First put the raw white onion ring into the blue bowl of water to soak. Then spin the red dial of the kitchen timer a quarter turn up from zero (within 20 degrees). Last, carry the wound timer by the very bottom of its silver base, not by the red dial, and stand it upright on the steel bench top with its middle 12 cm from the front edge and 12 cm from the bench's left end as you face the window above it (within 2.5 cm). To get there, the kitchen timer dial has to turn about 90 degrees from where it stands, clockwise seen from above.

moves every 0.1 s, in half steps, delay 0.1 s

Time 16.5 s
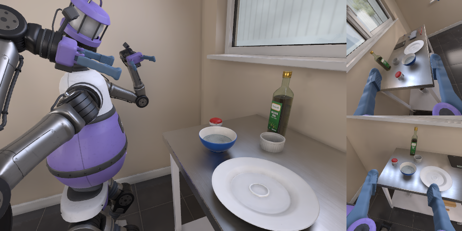C521 R459510372579542545540521411100e409554303 L462517481558518421420529448100e437583549

hold
R511508496498500500500
R531520490496498503500
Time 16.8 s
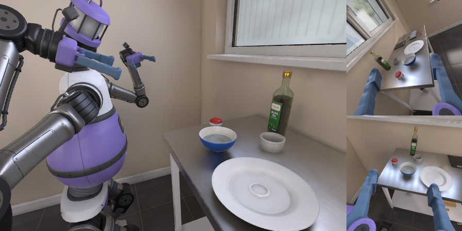C521 R460511372579542545540521411100e409554303 L462517481558518421420529448100e437583549

R553534481495496503500
R570546474493494504500
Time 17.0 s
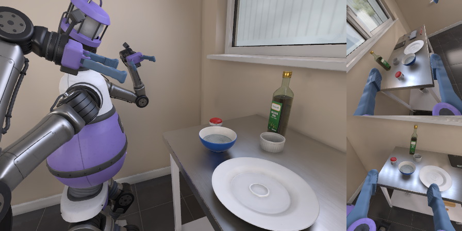C521 R464513371578543545541520411100e408556303 L462517481558518421420529448100e437583549

R578552472491494504500
R580552472491494504500
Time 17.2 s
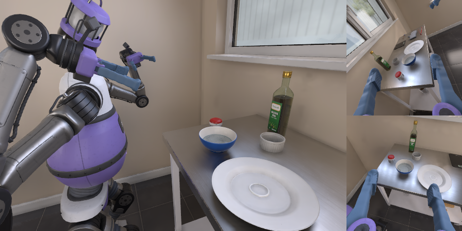C521 R472519368576546546543518411100e406559304 L462517481558518421420529448100e437583549

R580552470491494504500
R582552469491496504500
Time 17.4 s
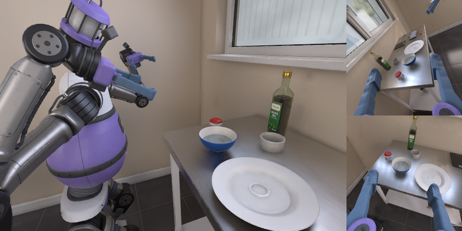C521 R481525365574549546545516412100e404561305 L462517481558518421420529448100e437583549

R582554469491496506500e511490496
R580554472489496506500e519490492
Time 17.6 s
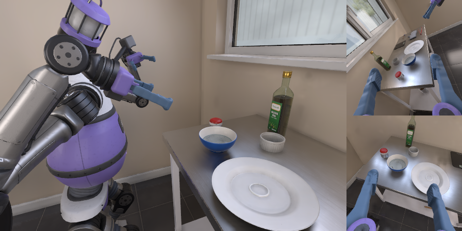C521 R490531361572552546546514413100e404560305 L462517481558518421420529448100e437583549

R582552471489496504500
R582552469491494504500
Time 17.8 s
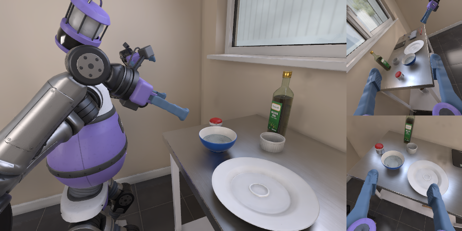C521 R499537358569556546548512413100e406559304 L462517481558518421420529448100e437583549

R580552470491494504500
R582552469491496504500
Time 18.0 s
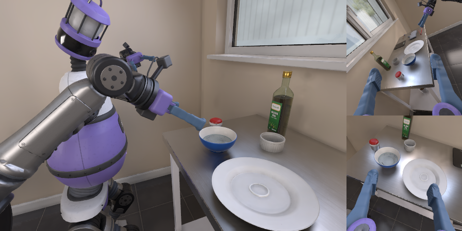C521 R508543354567558546550510414100e409556303 L462517481558518421420529448100e437583549

R582552471491496504500
R582552471491494504500e555484497
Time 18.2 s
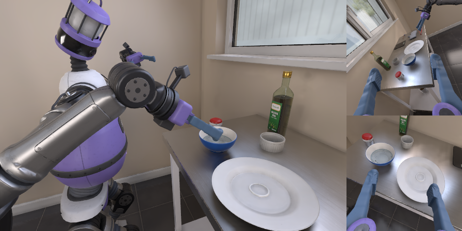C521 R517549351565561545552508415100e414553302 L462517481558518421420529448100e437583549

R582552469489494504500
R584552469489496504500
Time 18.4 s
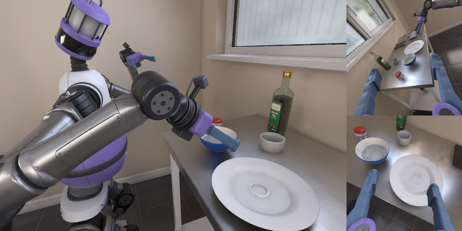C521 R526555348562564545554506416100e420551302 L462517481558518421420529448100e437583549

R580556474491496504500
R578560480491496504500
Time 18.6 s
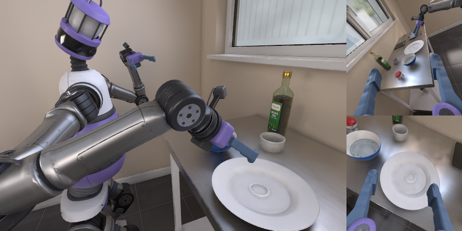C521 R535561345560567543556504417100e426549302 L462517481558518421420529448100e437583549

R566568493493496504500
R552572506492496502500
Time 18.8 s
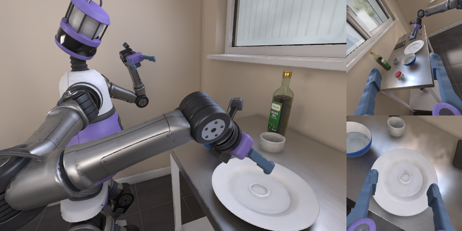C521 R543568343558569543557502418100e433546303 L462517481558518421420529448100e437583549

R537566513494498501500
R525552513496498501500
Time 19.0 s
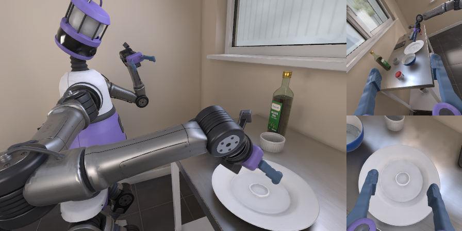C521 R548576344556571542559501419100e438545304 L462517481558518421420529448100e437583549

R512532510
R505512503
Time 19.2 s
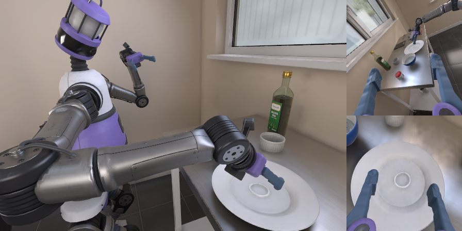C521 R550581345556572542560500420100e441544304 L462517481558518421420529448100e437583549

hold
hold
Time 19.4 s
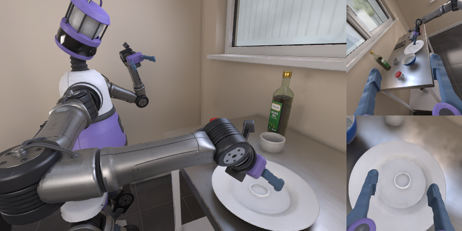C521 R551582345556572541559500420100e442544304 L462517481558518421420529448100e437583549

R502502502500500500484
R509516506
R518534511500500500466
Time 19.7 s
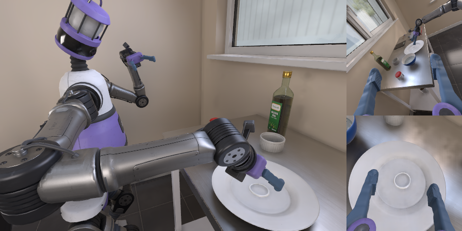C521 R551582345556572541559500420100e442544305 L462517481558518421420529448100e437583549

R523544514
R523544514500498500477
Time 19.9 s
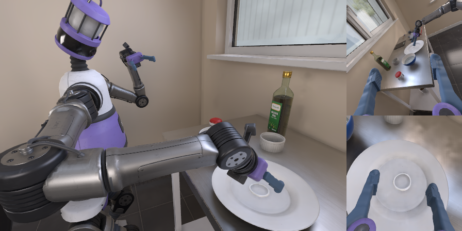C521 R553586346556572541560500420086e444543305 L462517481558518421420529448100e437583549

R516534509
R509526504
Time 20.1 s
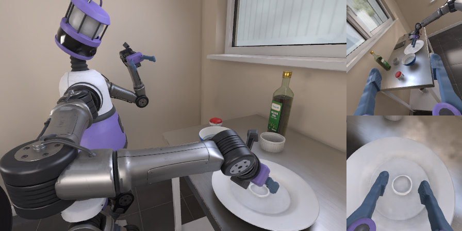C521 R555591348556572542560500420063e447543306 L462517481558518421420529448100e437583549

R505518503
R502516502
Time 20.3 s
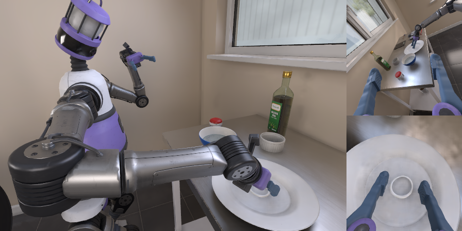C521 R556594348556572542560500420063e449543307 L462517481558518421420529448100e437583549

R500516500
R500514500
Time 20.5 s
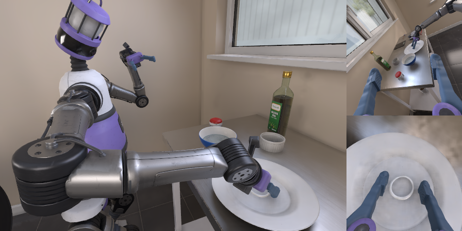C521 R557596349556572542560500420063e449543307 L462517481558518421420529448100e437583549

R500508500
hold
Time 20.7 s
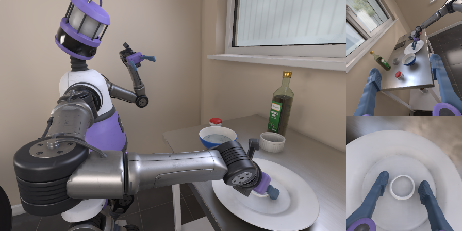C521 R557597349556572542560500420063e449543307 L462517481558518421420529448100e437583549

hold
R500502500
R500500500498500502490
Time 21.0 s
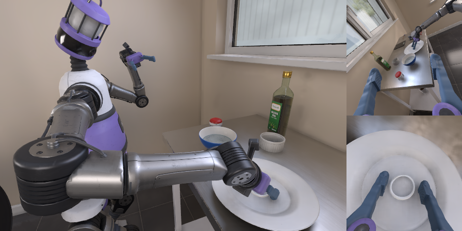C521 R557597349556571542560500420063e449543307 L462517481558518421420529448100e437583549

R500500500500500500490
R500500500500500500490
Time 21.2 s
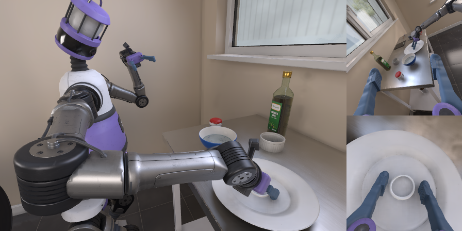C521 R557597349555572542560500420063e450543307 L462518481558518421420529448100e437584549

R500500500500500500496
R500500500
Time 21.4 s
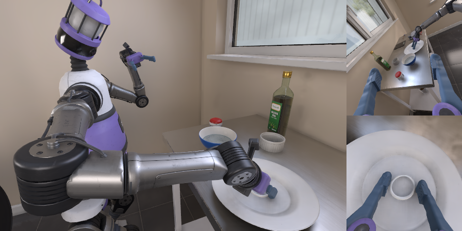C521 R557597349556572542560500420053e449543307 L462517481558518421420529448100e437583549

hold
hold
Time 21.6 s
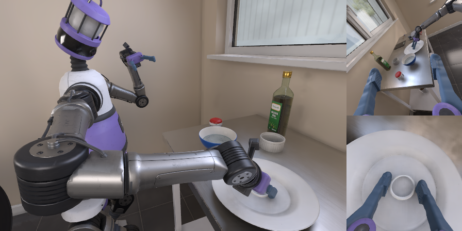C521 R557597349556572542560500420050e449543307 L462517481558518421420529448100e437583549

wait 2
R500508500
R500516500
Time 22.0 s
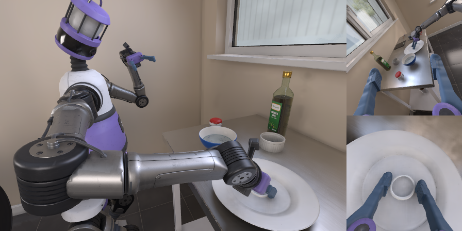C521 R557597349556572542560500420050e449543307 L462517481558518421420529448100e437583549

R500526500
R500532500
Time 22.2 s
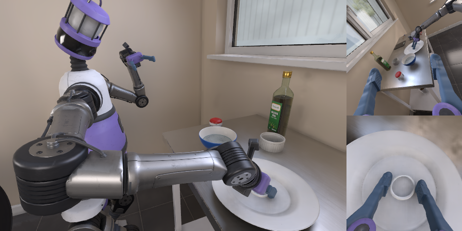C521 R557597349556571542560500420050e449543307 L462517481558518421420529448100e437583549

R500534500
hold
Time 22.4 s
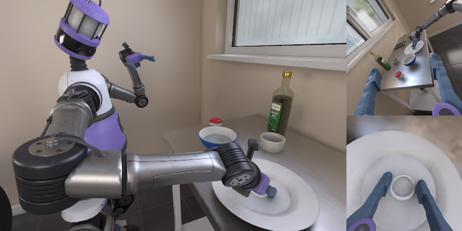C521 R557597349557570543560500420050e449543307 L462517481558518421420529448100e437583549

hold
R500520500
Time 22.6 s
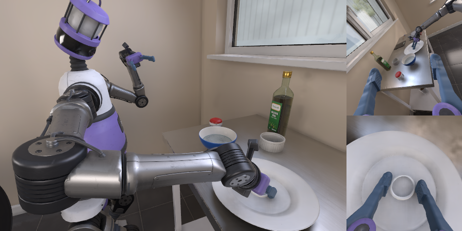C521 R557597349557570543560500420050e449543307 L462517481558518421420529448100e437584549

R500508500
R500506500
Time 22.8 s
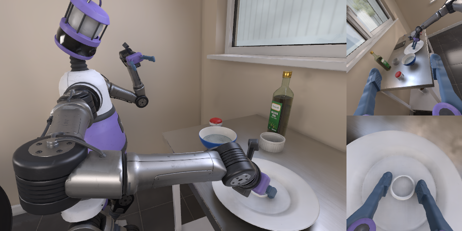C521 R557597349556571542560500420050e449543307 L462518481558518421420529448100e437584549

R500504500
hold
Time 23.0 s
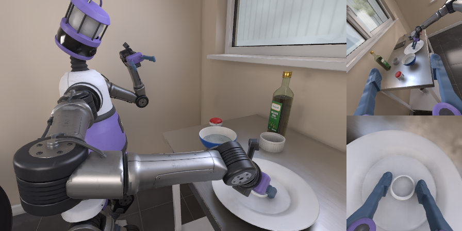C521 R557597349556572542560500420050e449543307 L462517481558518421420529448100e437584549

R500502500
hold
R500500500
R500498500
R500496500
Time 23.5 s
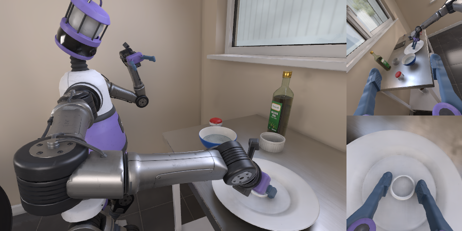C521 R557597349556572542560500420050e449543307 L462517481558518421420529448100e437583549

R500492500
R500488500
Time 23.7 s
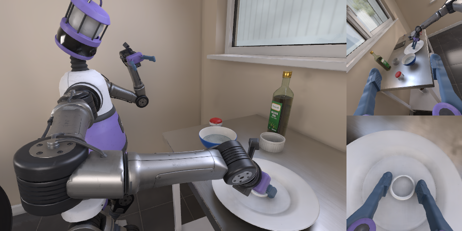C521 R557596349555572542560500420050e449543307 L462517481558518421420529448100e437583549

R500484500
R500482500
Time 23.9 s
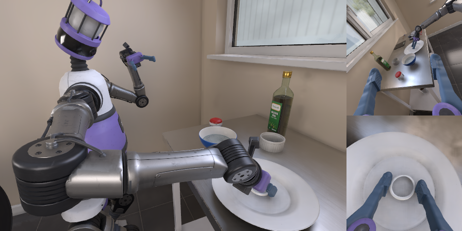C521 R557595349556572542560500420050e449543307 L462517481558518421420529448100e437583549

R500480500
R500480500
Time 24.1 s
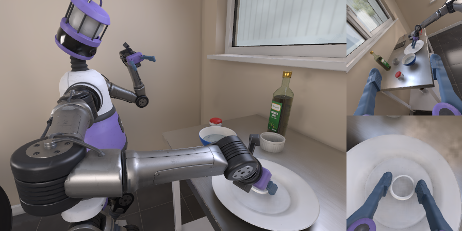C521 R557593349556572542560500420050e449543307 L462517481558518421420529448100e437583549

R500486500
R500490500
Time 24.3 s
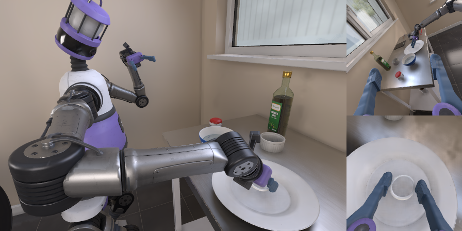C521 R557591349556572542560500420050e449543307 L462517481558518421420529448100e437583549

hold
hold
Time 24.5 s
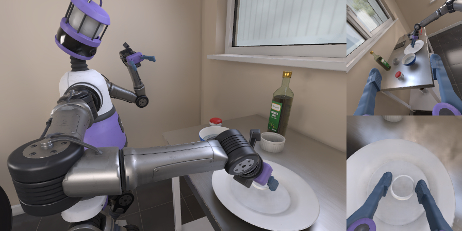C521 R557590349556572542560500420050e448543307 L462517481558518421420529448100e437583549

hold
R498484511
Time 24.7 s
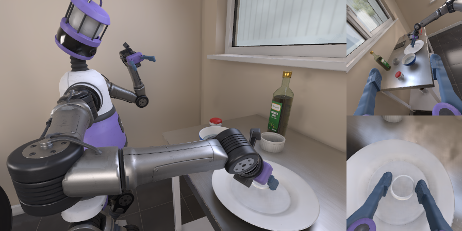C521 R557589349556572542560500420050e448543307 L462517481558518421420529448100e437583549

R494468524
R488456541498502500500
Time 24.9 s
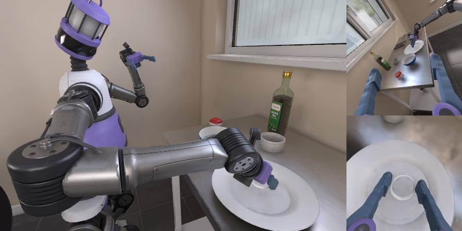C521 R557588350556572542560500420050e448543307 L462517480558518421420529448100e437583549

R481454559498506500500
R478456572500508502500
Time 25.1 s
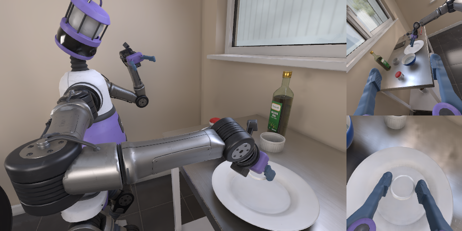C521 R555583354556572541560500420050e448542307 L462517481558518421420529448100e437583549

R477464580500508502500
R476474584498510502500
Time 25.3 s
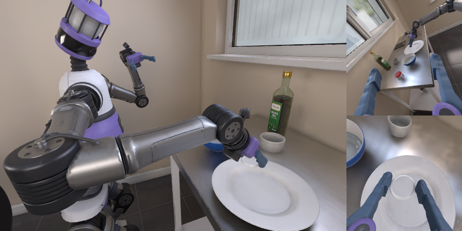C521 R553578362557572539557500418050e449542307 L462517481558518421420529448100e437583549

R474484585498510502500
R474492587500510500500
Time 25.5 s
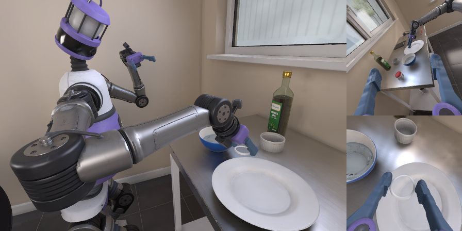C521 R550575371557573537554500416050e451541308 L462517481558518421420529448100e437583549

R474500587500510502500e541486520 Le500500502
R476504586500508502500
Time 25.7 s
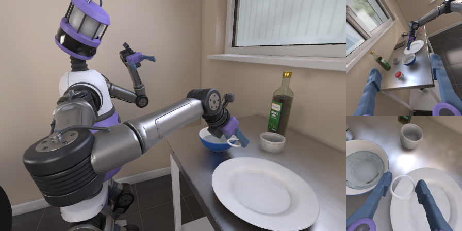C521 R547574381559573534551500414050e455541309 L462517481558518421420529448100e437583549

R478502582500508500500
R478510572500506502500
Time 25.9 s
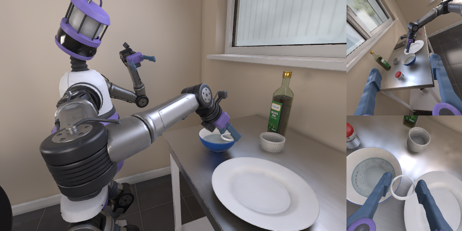C521 R545574391559574532548500412050e460539312 L462517481558518421420529448100e437583549

R480508563500504502500
R485508550500504500500
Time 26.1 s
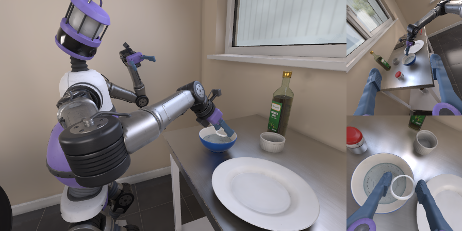C521 R542575399560574531546500411050e465538315 L462517481558518421420529448100e437583549

R489506537
R493504518
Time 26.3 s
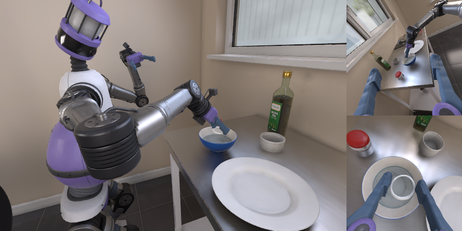C521 R541576405560574530544500410050e469537318 L462517481558518421420529448100e437583549

hold
R500500500
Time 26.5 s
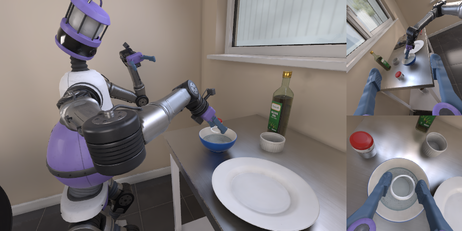C521 R540577407560574529544500410050e471537319 L462517481558518421420529448100e437583549

hold
R500502500
R502514500
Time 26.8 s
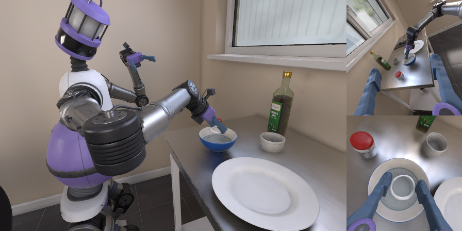C521 R540577407560574530544500410050e471537319 L462517481558518421420529448100e437583549

R502528500
R502538502
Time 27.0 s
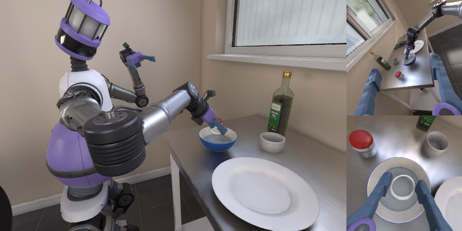C521 R540579407560574530544500410050e471537319 L462517481558518421420529448100e437583549

R500540502
R500540502
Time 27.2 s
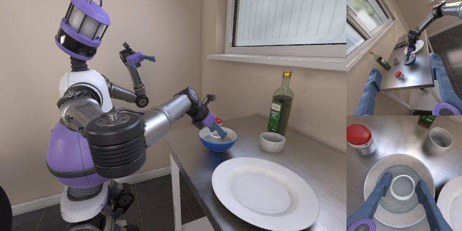C521 R540583407560574530544500410050e471538320 L462517481558518421420529448100e437583549

R500538502e505504505
R502530500e502500502
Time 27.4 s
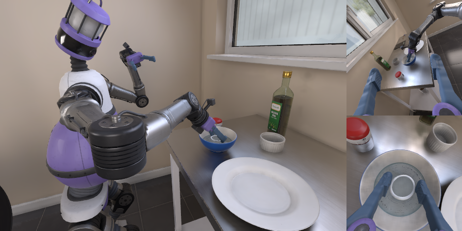C521 R540588408560574530544500410050e471539320 L462517481558518421420529448100e437583549

R502522500
hold
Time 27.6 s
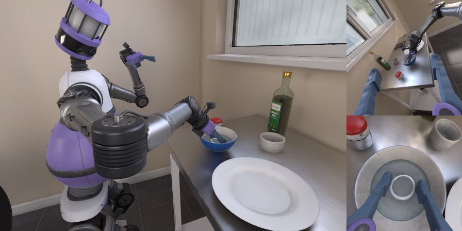C521 R541591408560574530544500410050e472539320 L462517481558518421420529448100e437583549

hold
hold
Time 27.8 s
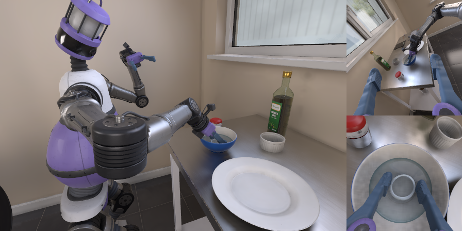C521 R541592408560574530544500410050e472540320 L462517481558518421420529448100e437583549

R500500500
R500500500500500500508
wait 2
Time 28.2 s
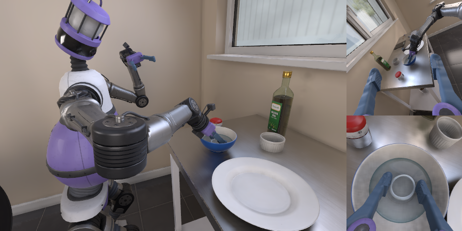C521 R541592408560574530544500410050e472540320 L462517481558518421420529448100e437583549

hold
R500498500
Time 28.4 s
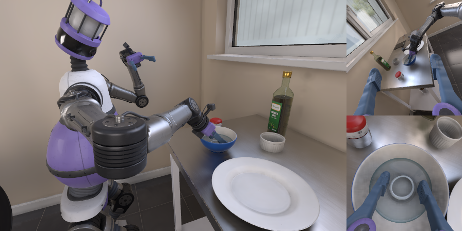C521 R541592408560574530544500410058e472540320 L462517481558518421420529448100e437583549

R498484500
R496466499500500500507
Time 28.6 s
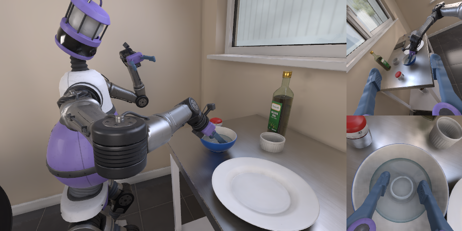C521 R541591408560574530544500410058e472540320 L462517481558518421420529448100e437583549

R495444497
R493428495500500500503
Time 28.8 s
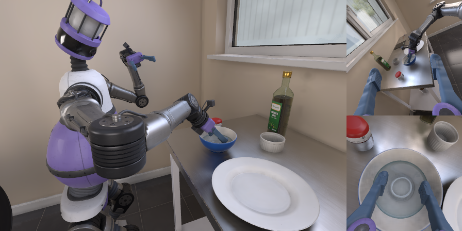C521 R540586407560574530544500410065e471539320 L462517481558518421420529448100e437583549

R493424497
R493432497
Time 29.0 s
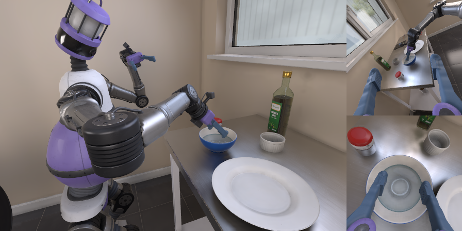C521 R539578407561574530544500410068e470537319 L462517481558518421420529448100e437583549

R496446499
R498462498
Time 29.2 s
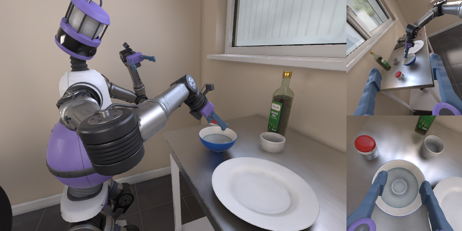C521 R539571407560574530544500410068e470536319 L462517481558518421420529448100e437583549

R500480500
R500494500500500500503
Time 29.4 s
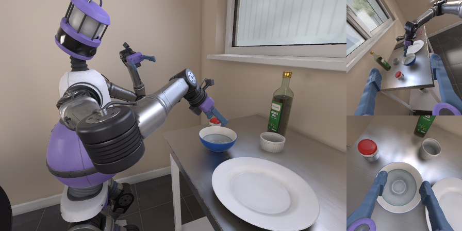C521 R538567406560574530544500410068e470535319 L462517481558518421420529448100e437583549

hold
hold
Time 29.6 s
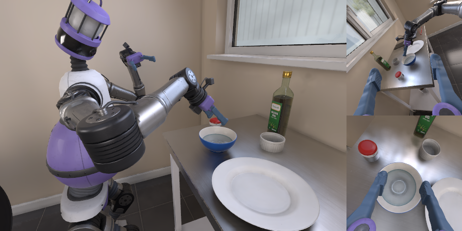C521 R538567407560574530544500410071e470535319 L462517481558518421420529448100e437583549

hold
R500500500
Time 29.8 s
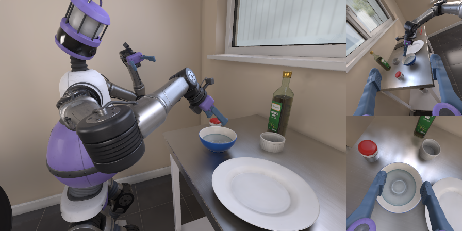C521 R538567407560574530544500410071e470535319 L462517481558518421420529448100e437583549

hold
hold
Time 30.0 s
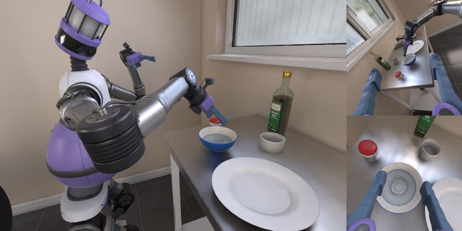C521 R538567407560574530544500410071e470535319 L462517481558518421420529448100e437583549

R503500514498492502503e507492507
R506500529498480502510e515490515
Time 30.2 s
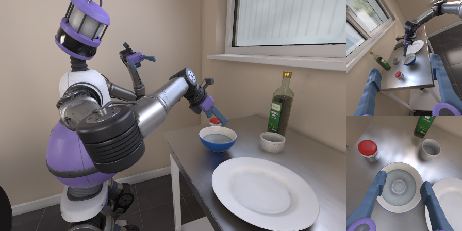C521 R538567407560574530545500411071e470535319 L462517481558518421420529448100e437583549

R509500543496472503500e522490520
R508500551496466503516e527492525
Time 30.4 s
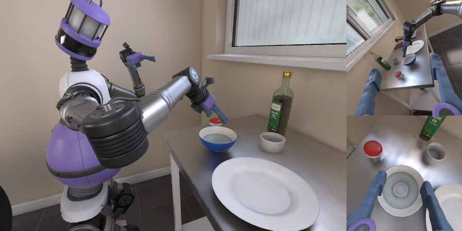C521 R539567411556575535553500415075e471534320 L462517481558518421420529448100e437583549

R509502555498464502500e531492531
R511502557498462502507e531494531
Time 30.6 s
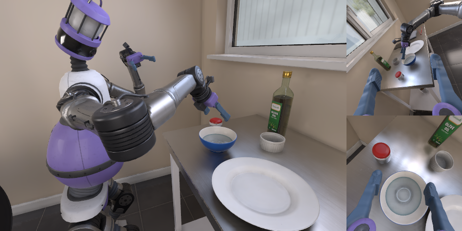C521 R540567417550576541564499423087e474533323 L462517481558518421420529448100e437583549

R511500555496462503500e531492533
R509500555496464503506
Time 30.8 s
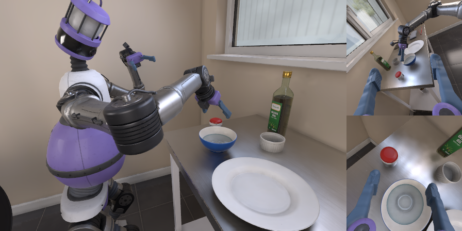C521 R542567423543577547575499433094e478532327 L462517481558518421420529448100e437583549

R509506555498464500500
R508518551498462500500
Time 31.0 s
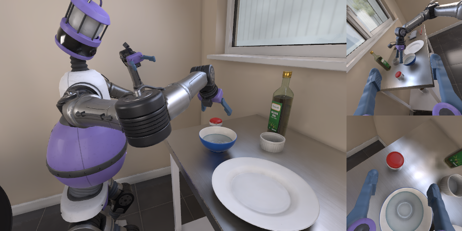C521 R543567430535578552583499444100e482531331 L462517481558518421420529448100e437583549

R507534547498464502500
R509544543498468502500
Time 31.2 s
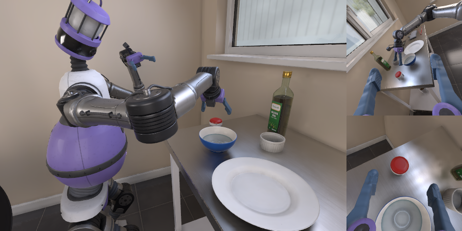C521 R544570435527579555590499457100e486532336 L462517481558518421420529448100e437583549

R507544533498474500500
R505536524498480500500
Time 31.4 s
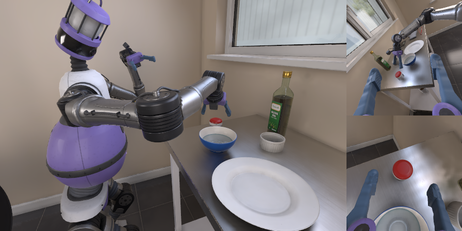C521 R545575440520579557595500468100e489534340 L462517481558518421420529448100e437583549

R502518512
R501506504500498500500
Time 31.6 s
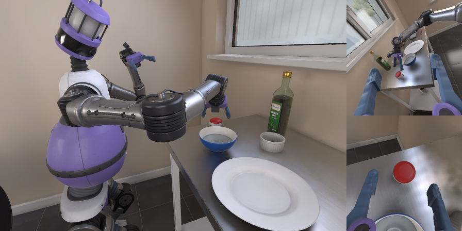C521 R545578442515580558597500474100e491536343 L462517481558518421420529448100e437583549

hold
hold
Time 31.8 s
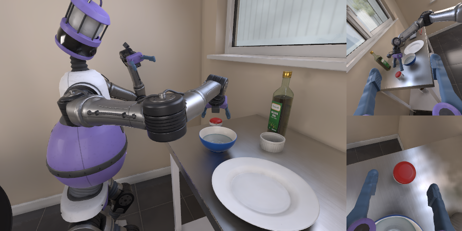C521 R545579442515580558597500474100e491536344 L462517481558518421420529448100e437583549

R503514516500500500492
R508530531500500500484
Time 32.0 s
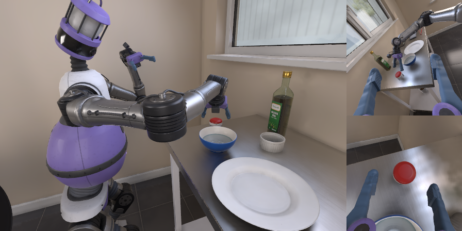C521 R545579442516580558597500474100e491536344 L462517481558518421420529448100e437583549

R510538539
R509538535500500500482
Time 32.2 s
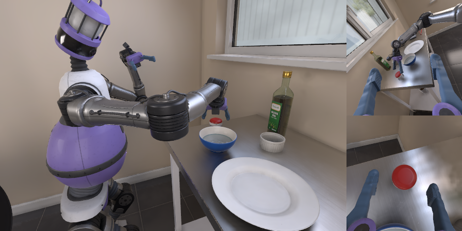C521 R546583446515580558597500474090e493537347 L462517481558518421420529448100e437583549

R507534523
R505526513
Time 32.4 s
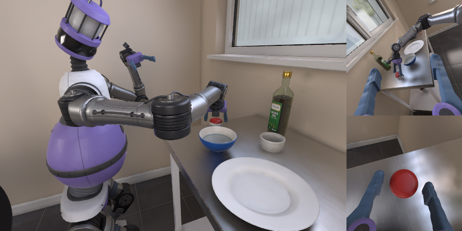C521 R547587450515580558597500475080e495539350 L462517481558518421420529448100e437583549

R503514505
hold
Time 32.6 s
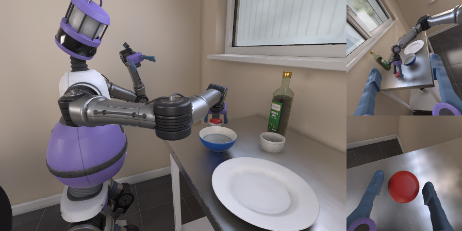C521 R548590451515580558597500475080e496540352 L462517481558518421420529448100e437583549

R498500500
R498500500500500500472
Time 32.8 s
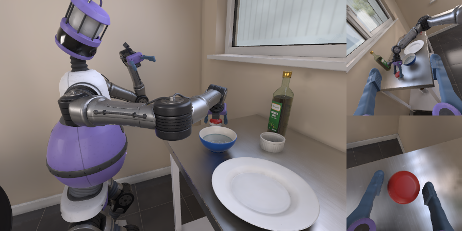C521 R548590451515580558597500474080e496541352 L462517481558518421420529448100e437583549

hold
hold
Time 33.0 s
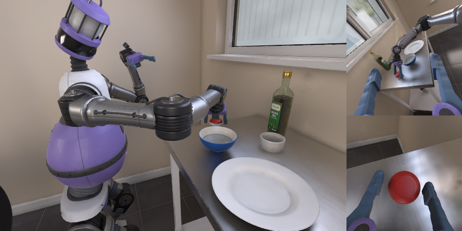C521 R548590451515580558597500474080e496541352 L462517481558518421420529448100e437583549

hold
hold
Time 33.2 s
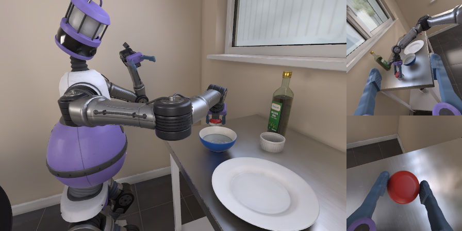C521 R548590451515580558597500474061e496541352 L462517481558518421420529448100e437583549

hold
hold
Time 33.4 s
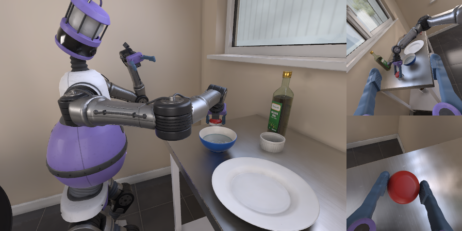C521 R548590451515580558597500474060e496541352 L462517481558518421420529448100e437583549

hold
R500506500
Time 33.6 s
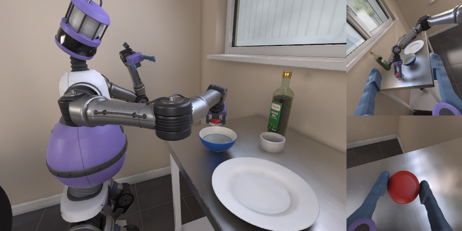C521 R548590451515580558597500474060e496541352 L462517481558518421420529448100e437583549

R500510500500502500500
R502512500500516500500e497490495
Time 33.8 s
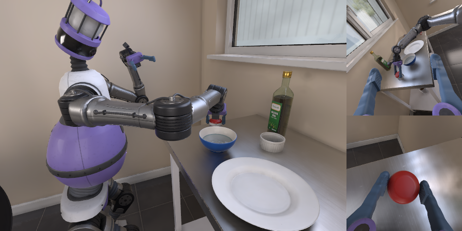C521 R548590451515580558597500474060e496541352 L462517481558518421420529448100e437583549

R504512499500528500500
R504512499500534500500
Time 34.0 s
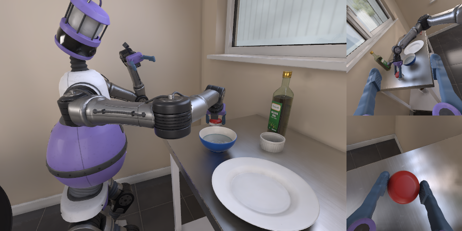C521 R548590451520580557594500467060e496540352 L462517480558518421420529448100e437583549

R504512499500536500500
R504512499498536500500
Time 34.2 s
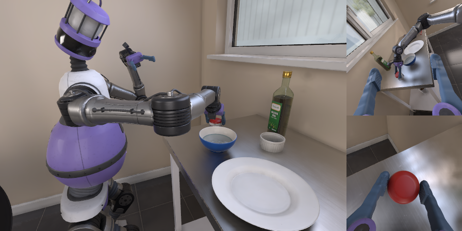C521 R548590451528579554589500454060e495538351 L462517480558518421420529448100e437583549

R504512499498534500500
R504512497498534500500
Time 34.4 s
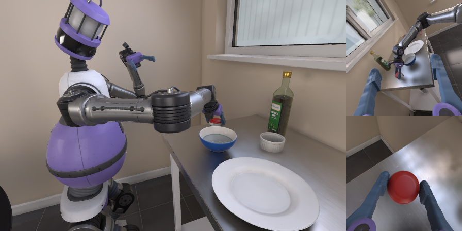C521 R548590451535579550582500443060e495536352 L462517480558518421420529448100e437583549

R504512497498536500500
R504512497498536500500e505488517
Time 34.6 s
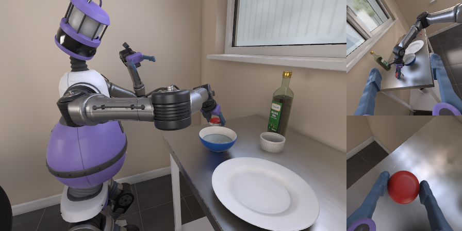C521 R549590451541579545574500433060e496535353 L462517480558518421420529448100e437583549

R504512497498536500500
R504512497498536500500
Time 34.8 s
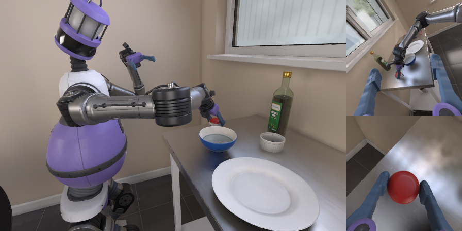C521 R549590451546579539564500423060e496533354 L462517480558518421420529448100e437583549

R503512495498534500500
R503512495498534500500
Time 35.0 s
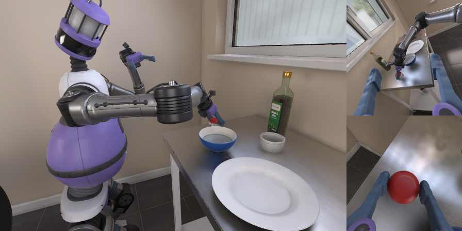C521 R549590451551579533553500415060e497533357 L462517481558518421420529448100e437583549

R503512495498536500500
R503512495500536500500
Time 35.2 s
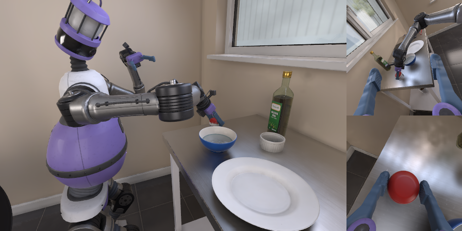C521 R549590450555579526542500409060e498532359 L462517481558518421420529448100e437583549

R503512495500536500500
R503512495498536502500e507492537
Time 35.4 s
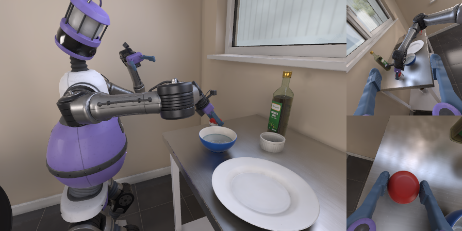C521 R549590450558579518530500404060e499532362 L462517481558518421420529448100e437583549

R503512495498536502500e507494537
R503512495500536502500
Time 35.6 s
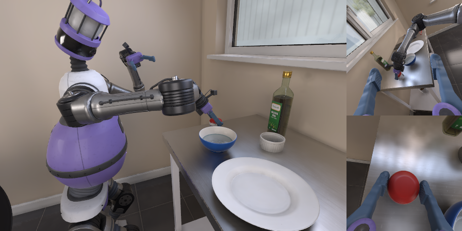C521 R549590450560579510517500401060e500531366 L462517481558518421420529448100e437583549

R501512496500536500500
R501512494500536500500
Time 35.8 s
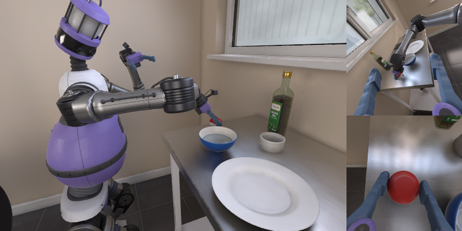C521 R549590449561580502503500400060e500531370 L462517481558518421420529448100e437583549

R501512494500536502500
R501512494500536502500
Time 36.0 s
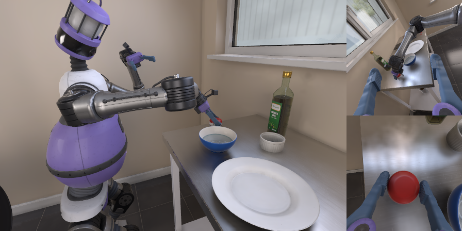C521 R549590449561579494490500401060e501531374 L462517481558518421420529448100e437583549

R501510496500532502500
R501510496500520502500
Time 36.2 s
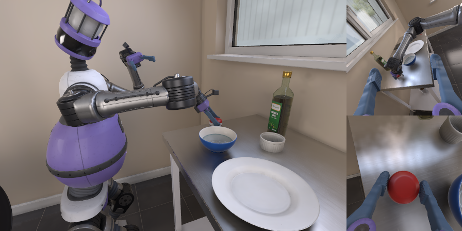C521 R549590449559580486477500403060e501532378 L462517481558518421420529448100e437583549

hold
hold
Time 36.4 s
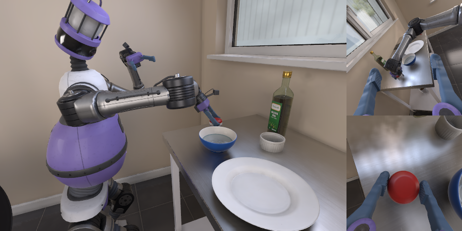C521 R549590449558580483471500404060e502532381 L462517481558518421420529448100e437583549

R502504498
R502500498500500500528
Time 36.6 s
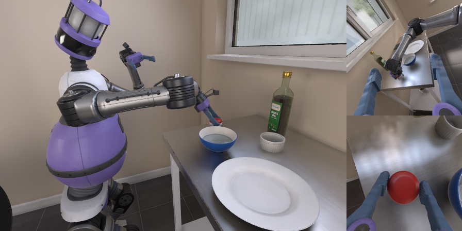C521 R549590449558580483471500404060e502532381 L462517481558518421420529448100e437583549

R502498498
hold
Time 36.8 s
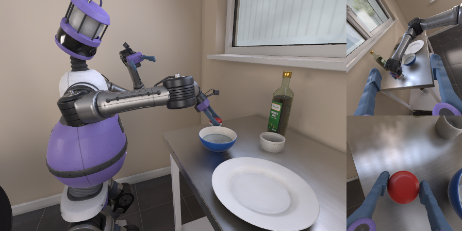C521 R549590448558580483471500404060e502532381 L462517481558518421420529448100e437583549

hold
hold
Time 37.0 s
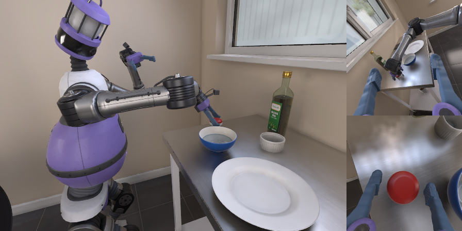C521 R549590448558580483471500404088e502532381 L462517481558518421420529448100e437583549

hold
R500500500500502498500
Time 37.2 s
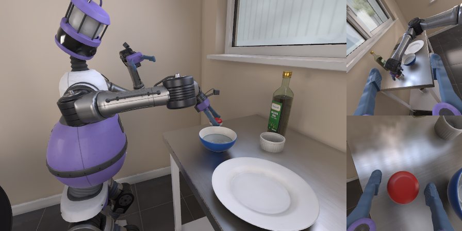C521 R549590448558580483471500404088e502532381 L462517481558518421420529448100e437583549

R500502500496502491500
R502506500492504479500
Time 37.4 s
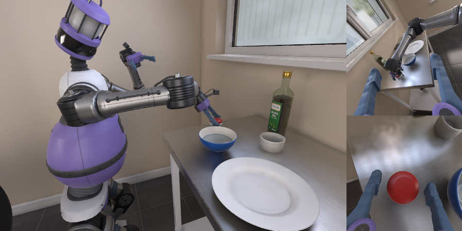C521 R550590448559579482470500404088e502532381 L462517481558518421420529448100e437583549

R502508500491504473500
R502510500490504471500
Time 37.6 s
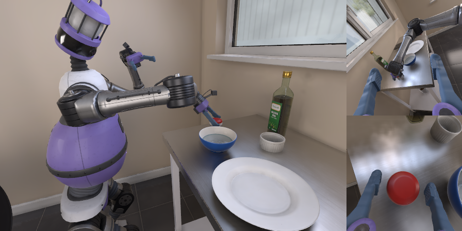C521 R550591448565572478469500405088e502532382 L462517481558518421420529448100e437583549

R502512498490506471500e500504529
R500516500490506471500e499506535
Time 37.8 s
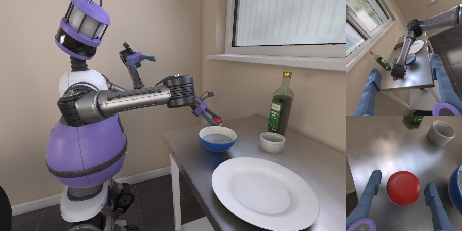C521 R550592448572564475467499406088e502533385 L462517480558518421420529448100e437583549

R496518501490506471500
R496522501491504473500
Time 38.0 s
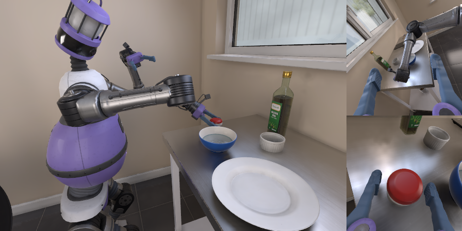C521 R550593448578555470465500406088e502533389 L462517481558518421420529448100e437583549

R496520501492504479500
R496514501495504485500
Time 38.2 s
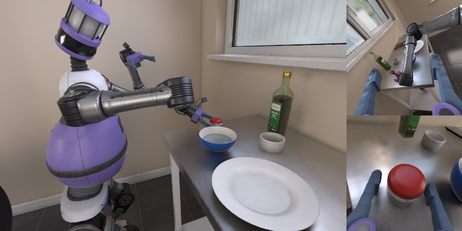C521 R549596448583546468464500407088e502536393 L462517481558518421420529448100e437583549

R498508500
R500502500500500498500
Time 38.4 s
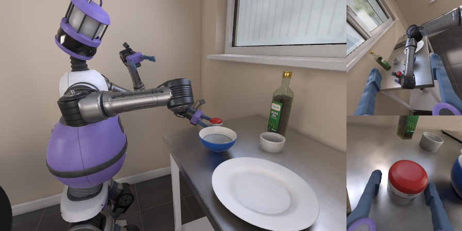C521 R549597448584541466462500407088e501537396 L462517481558518421420529448100e437583549

hold
hold
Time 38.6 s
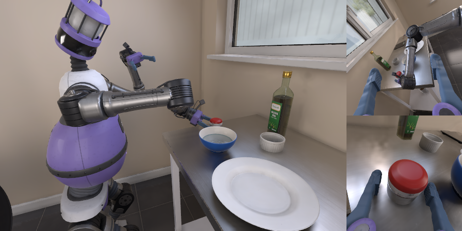C521 R549597448585541466462500407088e501538396 L462517481558518421420529448100e437583549

R500500500500500500464
hold
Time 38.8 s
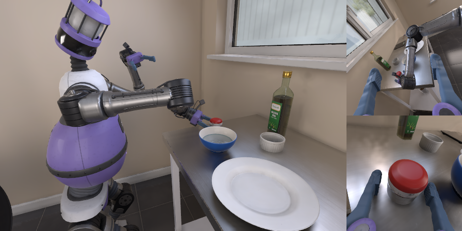C521 R549597448585541466463500407088e501538396 L462517481558518421420529448100e437583549

hold
hold
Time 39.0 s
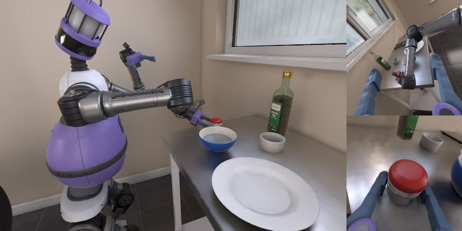C521 R549597448585541466462500407061e501538396 L462517481558518421420529448100e437583549

hold
hold
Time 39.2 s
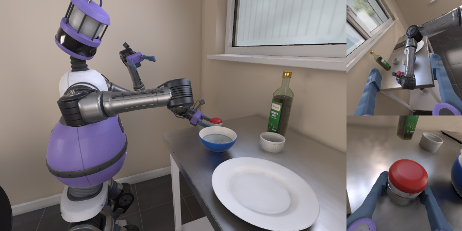C521 R549597448585541466462500407060e501538396 L462517481558518421420529448100e437583549

R500492500
R498480498500500500490
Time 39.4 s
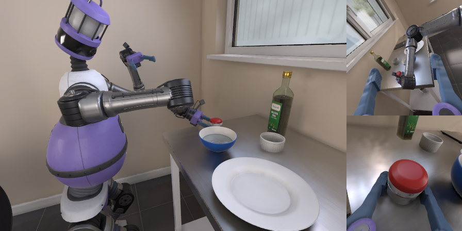C521 R549597448585541466462500407060e501538396 L462517481558518421420529448100e437583549

R495468497
R495464497
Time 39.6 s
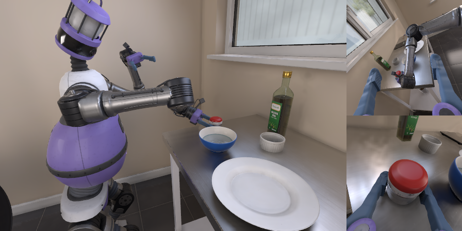C521 R549594448585541466463500407060e501537395 L462517481558518421420529448100e437583549

R498472498
R500486500
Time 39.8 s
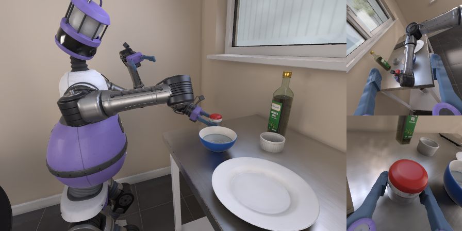C521 R548591448585541466463500407060e501534394 L462517481558518421420529448100e437583549

hold
hold
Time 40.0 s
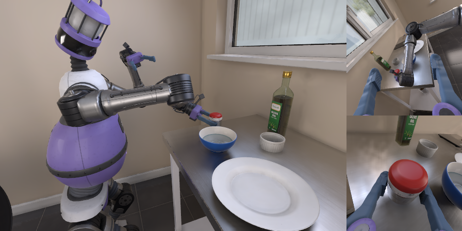C521 R548590448585541466463500407060e501534394 L462517481558518421420529448100e437583549

hold
hold
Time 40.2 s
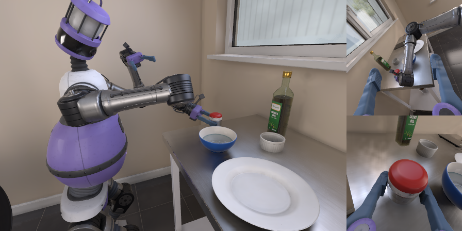C521 R548590448585541466462500407060e501534394 L462517481558518421420529448100e437583549

R493480495500498500500
R484460491e496458489
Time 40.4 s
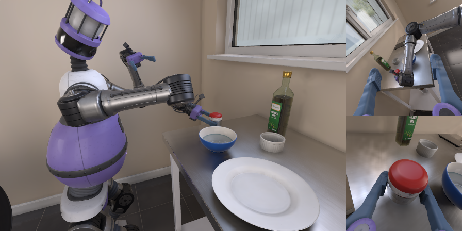C521 R548589448585541466463500407060e501534394 L462517481558518421420529448100e437583549

R476444484500496500500e491436484
R467440480500492500500e490440469
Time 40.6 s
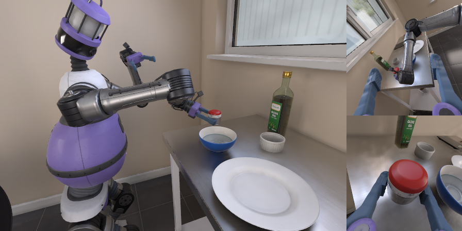C521 R546584446585541467464500407060e501529392 L462517480558518421420529448100e437583549

R453458471500486500500
R441480461498482500500
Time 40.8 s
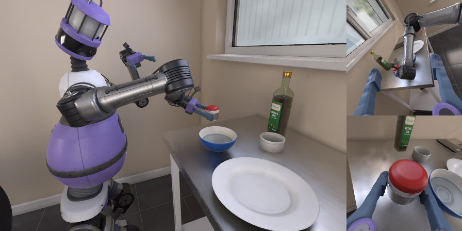C521 R542578444587541471468501405060e500522389 L462517481558518421420529448100e437583549

R434496456498480500500
R432504456500480500500
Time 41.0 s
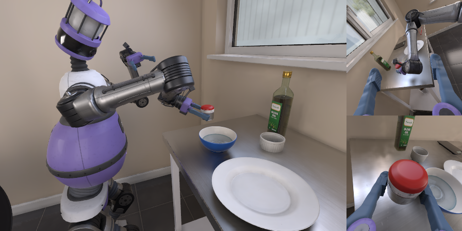C521 R535576439589541478476500403060e499519382 L462517481558518421420529448100e437583549

R435510458500480500500e493492453
R439520461500482500500e495498464
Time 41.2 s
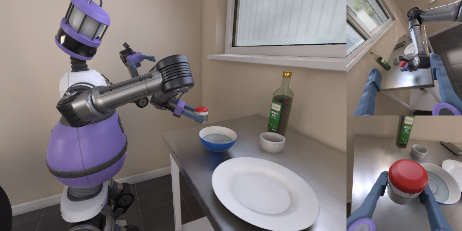C521 R527577435590541485484500401060e498519376 L462517481558518421420529448100e437583549

R458544472500488500500e503520485
R475564485e512538510
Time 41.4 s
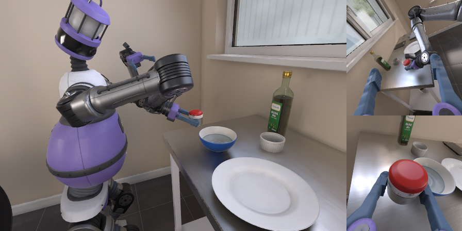C521 R521580431591541492490501400060e498518371 L462517480558518421420529448100e437583549

R486566493e514542520
R493556495e510534520
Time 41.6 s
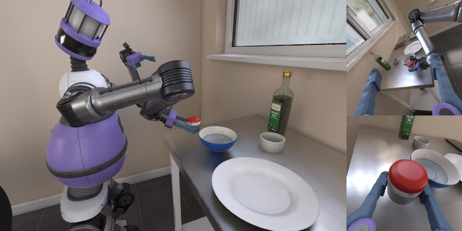C521 R519588429591541492491500400060e499522372 L462517481558518421420529448100e437583549

R495542497e507528513
R495528497
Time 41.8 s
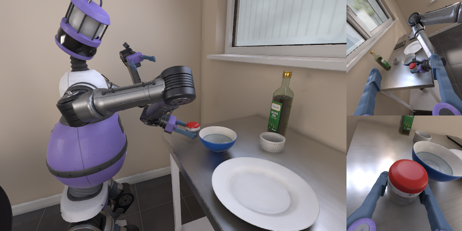C521 R518593429591541492491500400060e500526374 L462517481558518421420529448100e437583549

R498518498
R500514500
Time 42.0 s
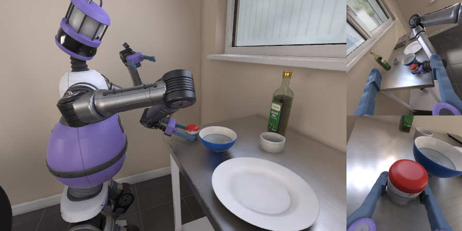C521 R518596429591541492491500400060e501529375 L462517481558518421420529448100e437583549

R500508500
hold
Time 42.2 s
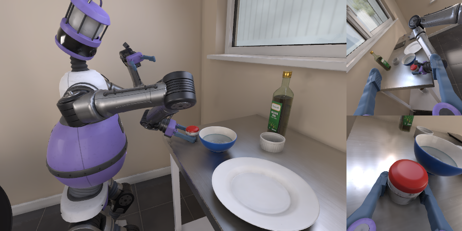C521 R518597429591541492491500400060e501530376 L462517481558518421420529448100e437583549

hold
R500500500
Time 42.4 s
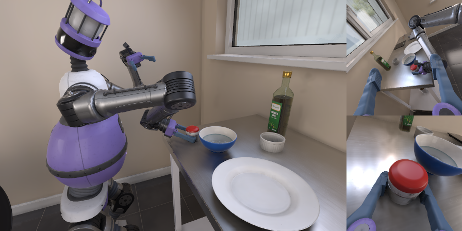C521 R518597429591541492491500400060e501530376 L462517481558518421420529448100e437583549

hold
hold
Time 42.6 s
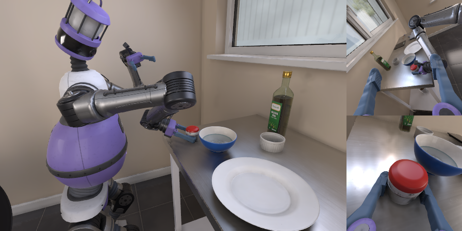C521 R518597429591541492491500400060e501530376 L462518481558518421420529448100e437583549

hold
hold
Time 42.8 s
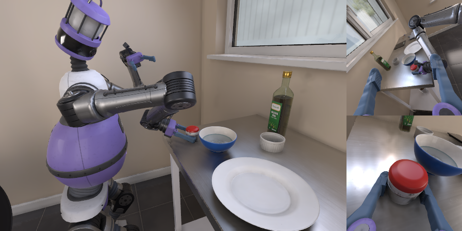C521 R518597429591541492491500400060e501530376 L462517481558518421420529448100e437583549

hold
hold
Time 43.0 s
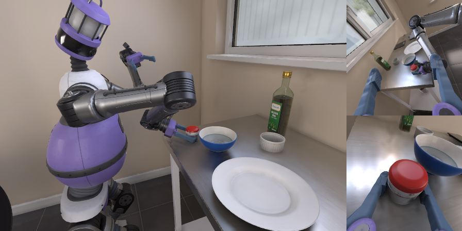C521 R518597429591541492491500400060e501530376 L462517481558518421420529448100e437583549

hold
R500500500500500500528
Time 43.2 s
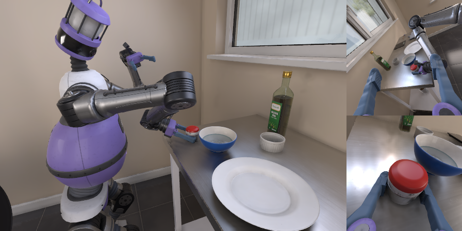C521 R518597429591541492491500400060e501530376 L462517481558518421420529448100e437583549

hold
hold
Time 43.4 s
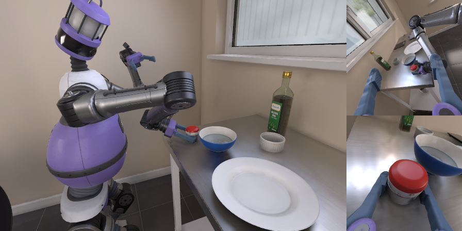C521 R518597429591541492491500400060e501530376 L462517481558518421420529448100e437583549

hold
hold
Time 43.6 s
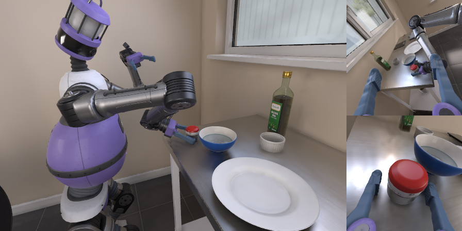C521 R518597429591541492491500400088e501530376 L462517481558518421420529448100e437583549

hold
R498496500
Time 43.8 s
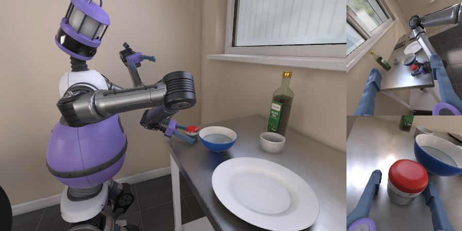C521 R518597429591541492491500400088e501530376 L462517481558518421420529448100e437583549

R488480500
R478460502500498502505
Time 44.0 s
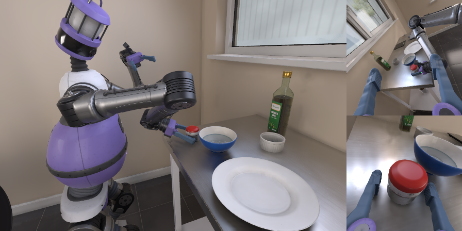C521 R517596429591541492491500400088e501530376 L462517481558518421420529448100e437583549

R474442501499498506500
R472428502500500512508e484438481
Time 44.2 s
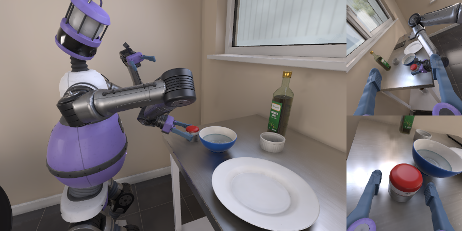C521 R514591429590542493492500400088e500528375 L462517481558518421420529448100e437583549

R478420500502502520500e475428466
R482420502501502524500e473440448
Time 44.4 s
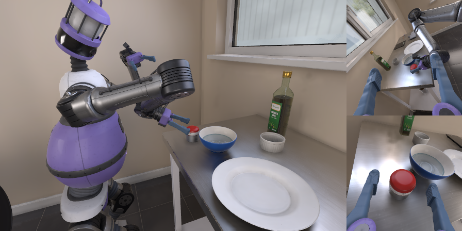C521 R511582429588547493492500400096e499521372 L462517481558518421420529448100e437583549

R488426500501500526500e471454445
R492434500501500526504e472464451
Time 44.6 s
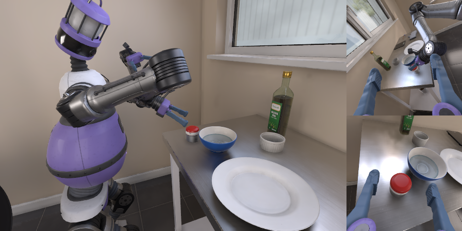C521 R510574429583556493491500400096e495514367 L462518481558518421420529448100e437583549

R492448502502500522500e478476464
R494466501501500514500
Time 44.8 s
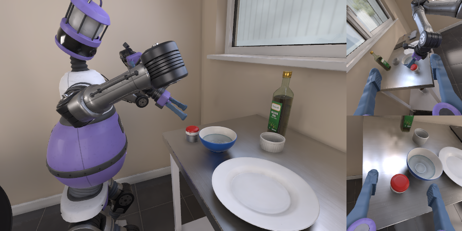C521 R509566429577563493491500400100e492510361 L462517481558518421420529448100e437583549

R498484500
R502496500500500502500
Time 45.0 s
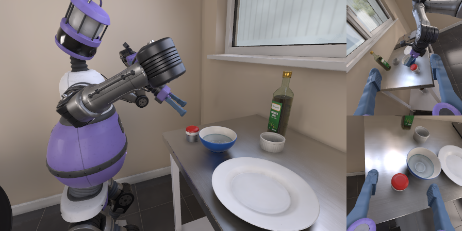C521 R508563430574567494492500400100e491508359 L462517481558518421420529448100e437583549

hold
hold
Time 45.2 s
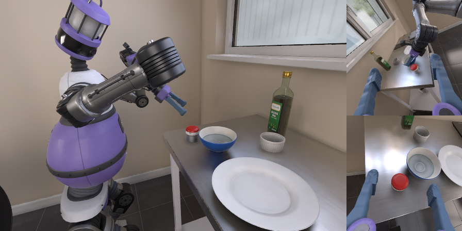C521 R508563429574567494492500400100e490508358 L462517481558518421420529448100e437583549

hold
hold
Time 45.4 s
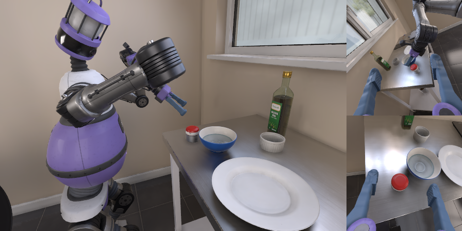C521 R508563429574567494492500400100e490508358 L462517481558518421420529448100e437583549

hold
hold
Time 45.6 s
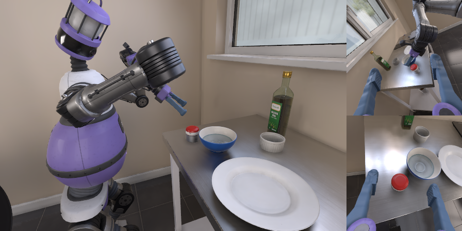C521 R508563430574567494492500400100e490508358 L462517481558518421420529448100e437583549

hold
hold
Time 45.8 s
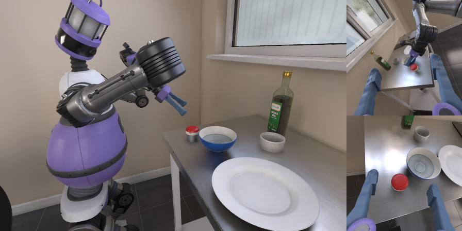C521 R508563429574567494492500400100e490508358 L462517481558518421420529448100e437583549

hold
hold
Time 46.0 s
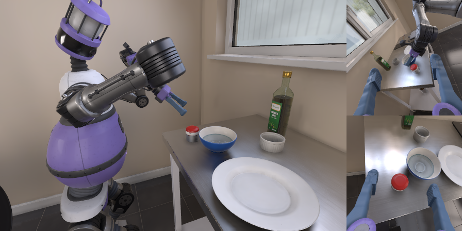C521 R508563429574567494492500400100e490508358 L462517481558518421420529448100e437583549

hold
hold
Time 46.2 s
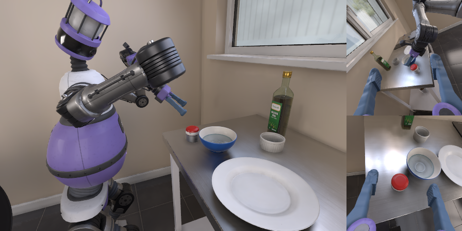C521 R508563429574567494492500400100e490508358 L462517481558518421420529448100e437583549

hold
hold
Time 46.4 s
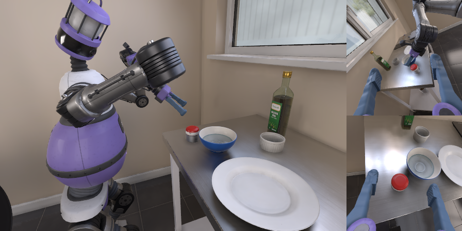C521 R508563430574567494492500400100e490508358 L462517481558518421420529448100e437583549

done
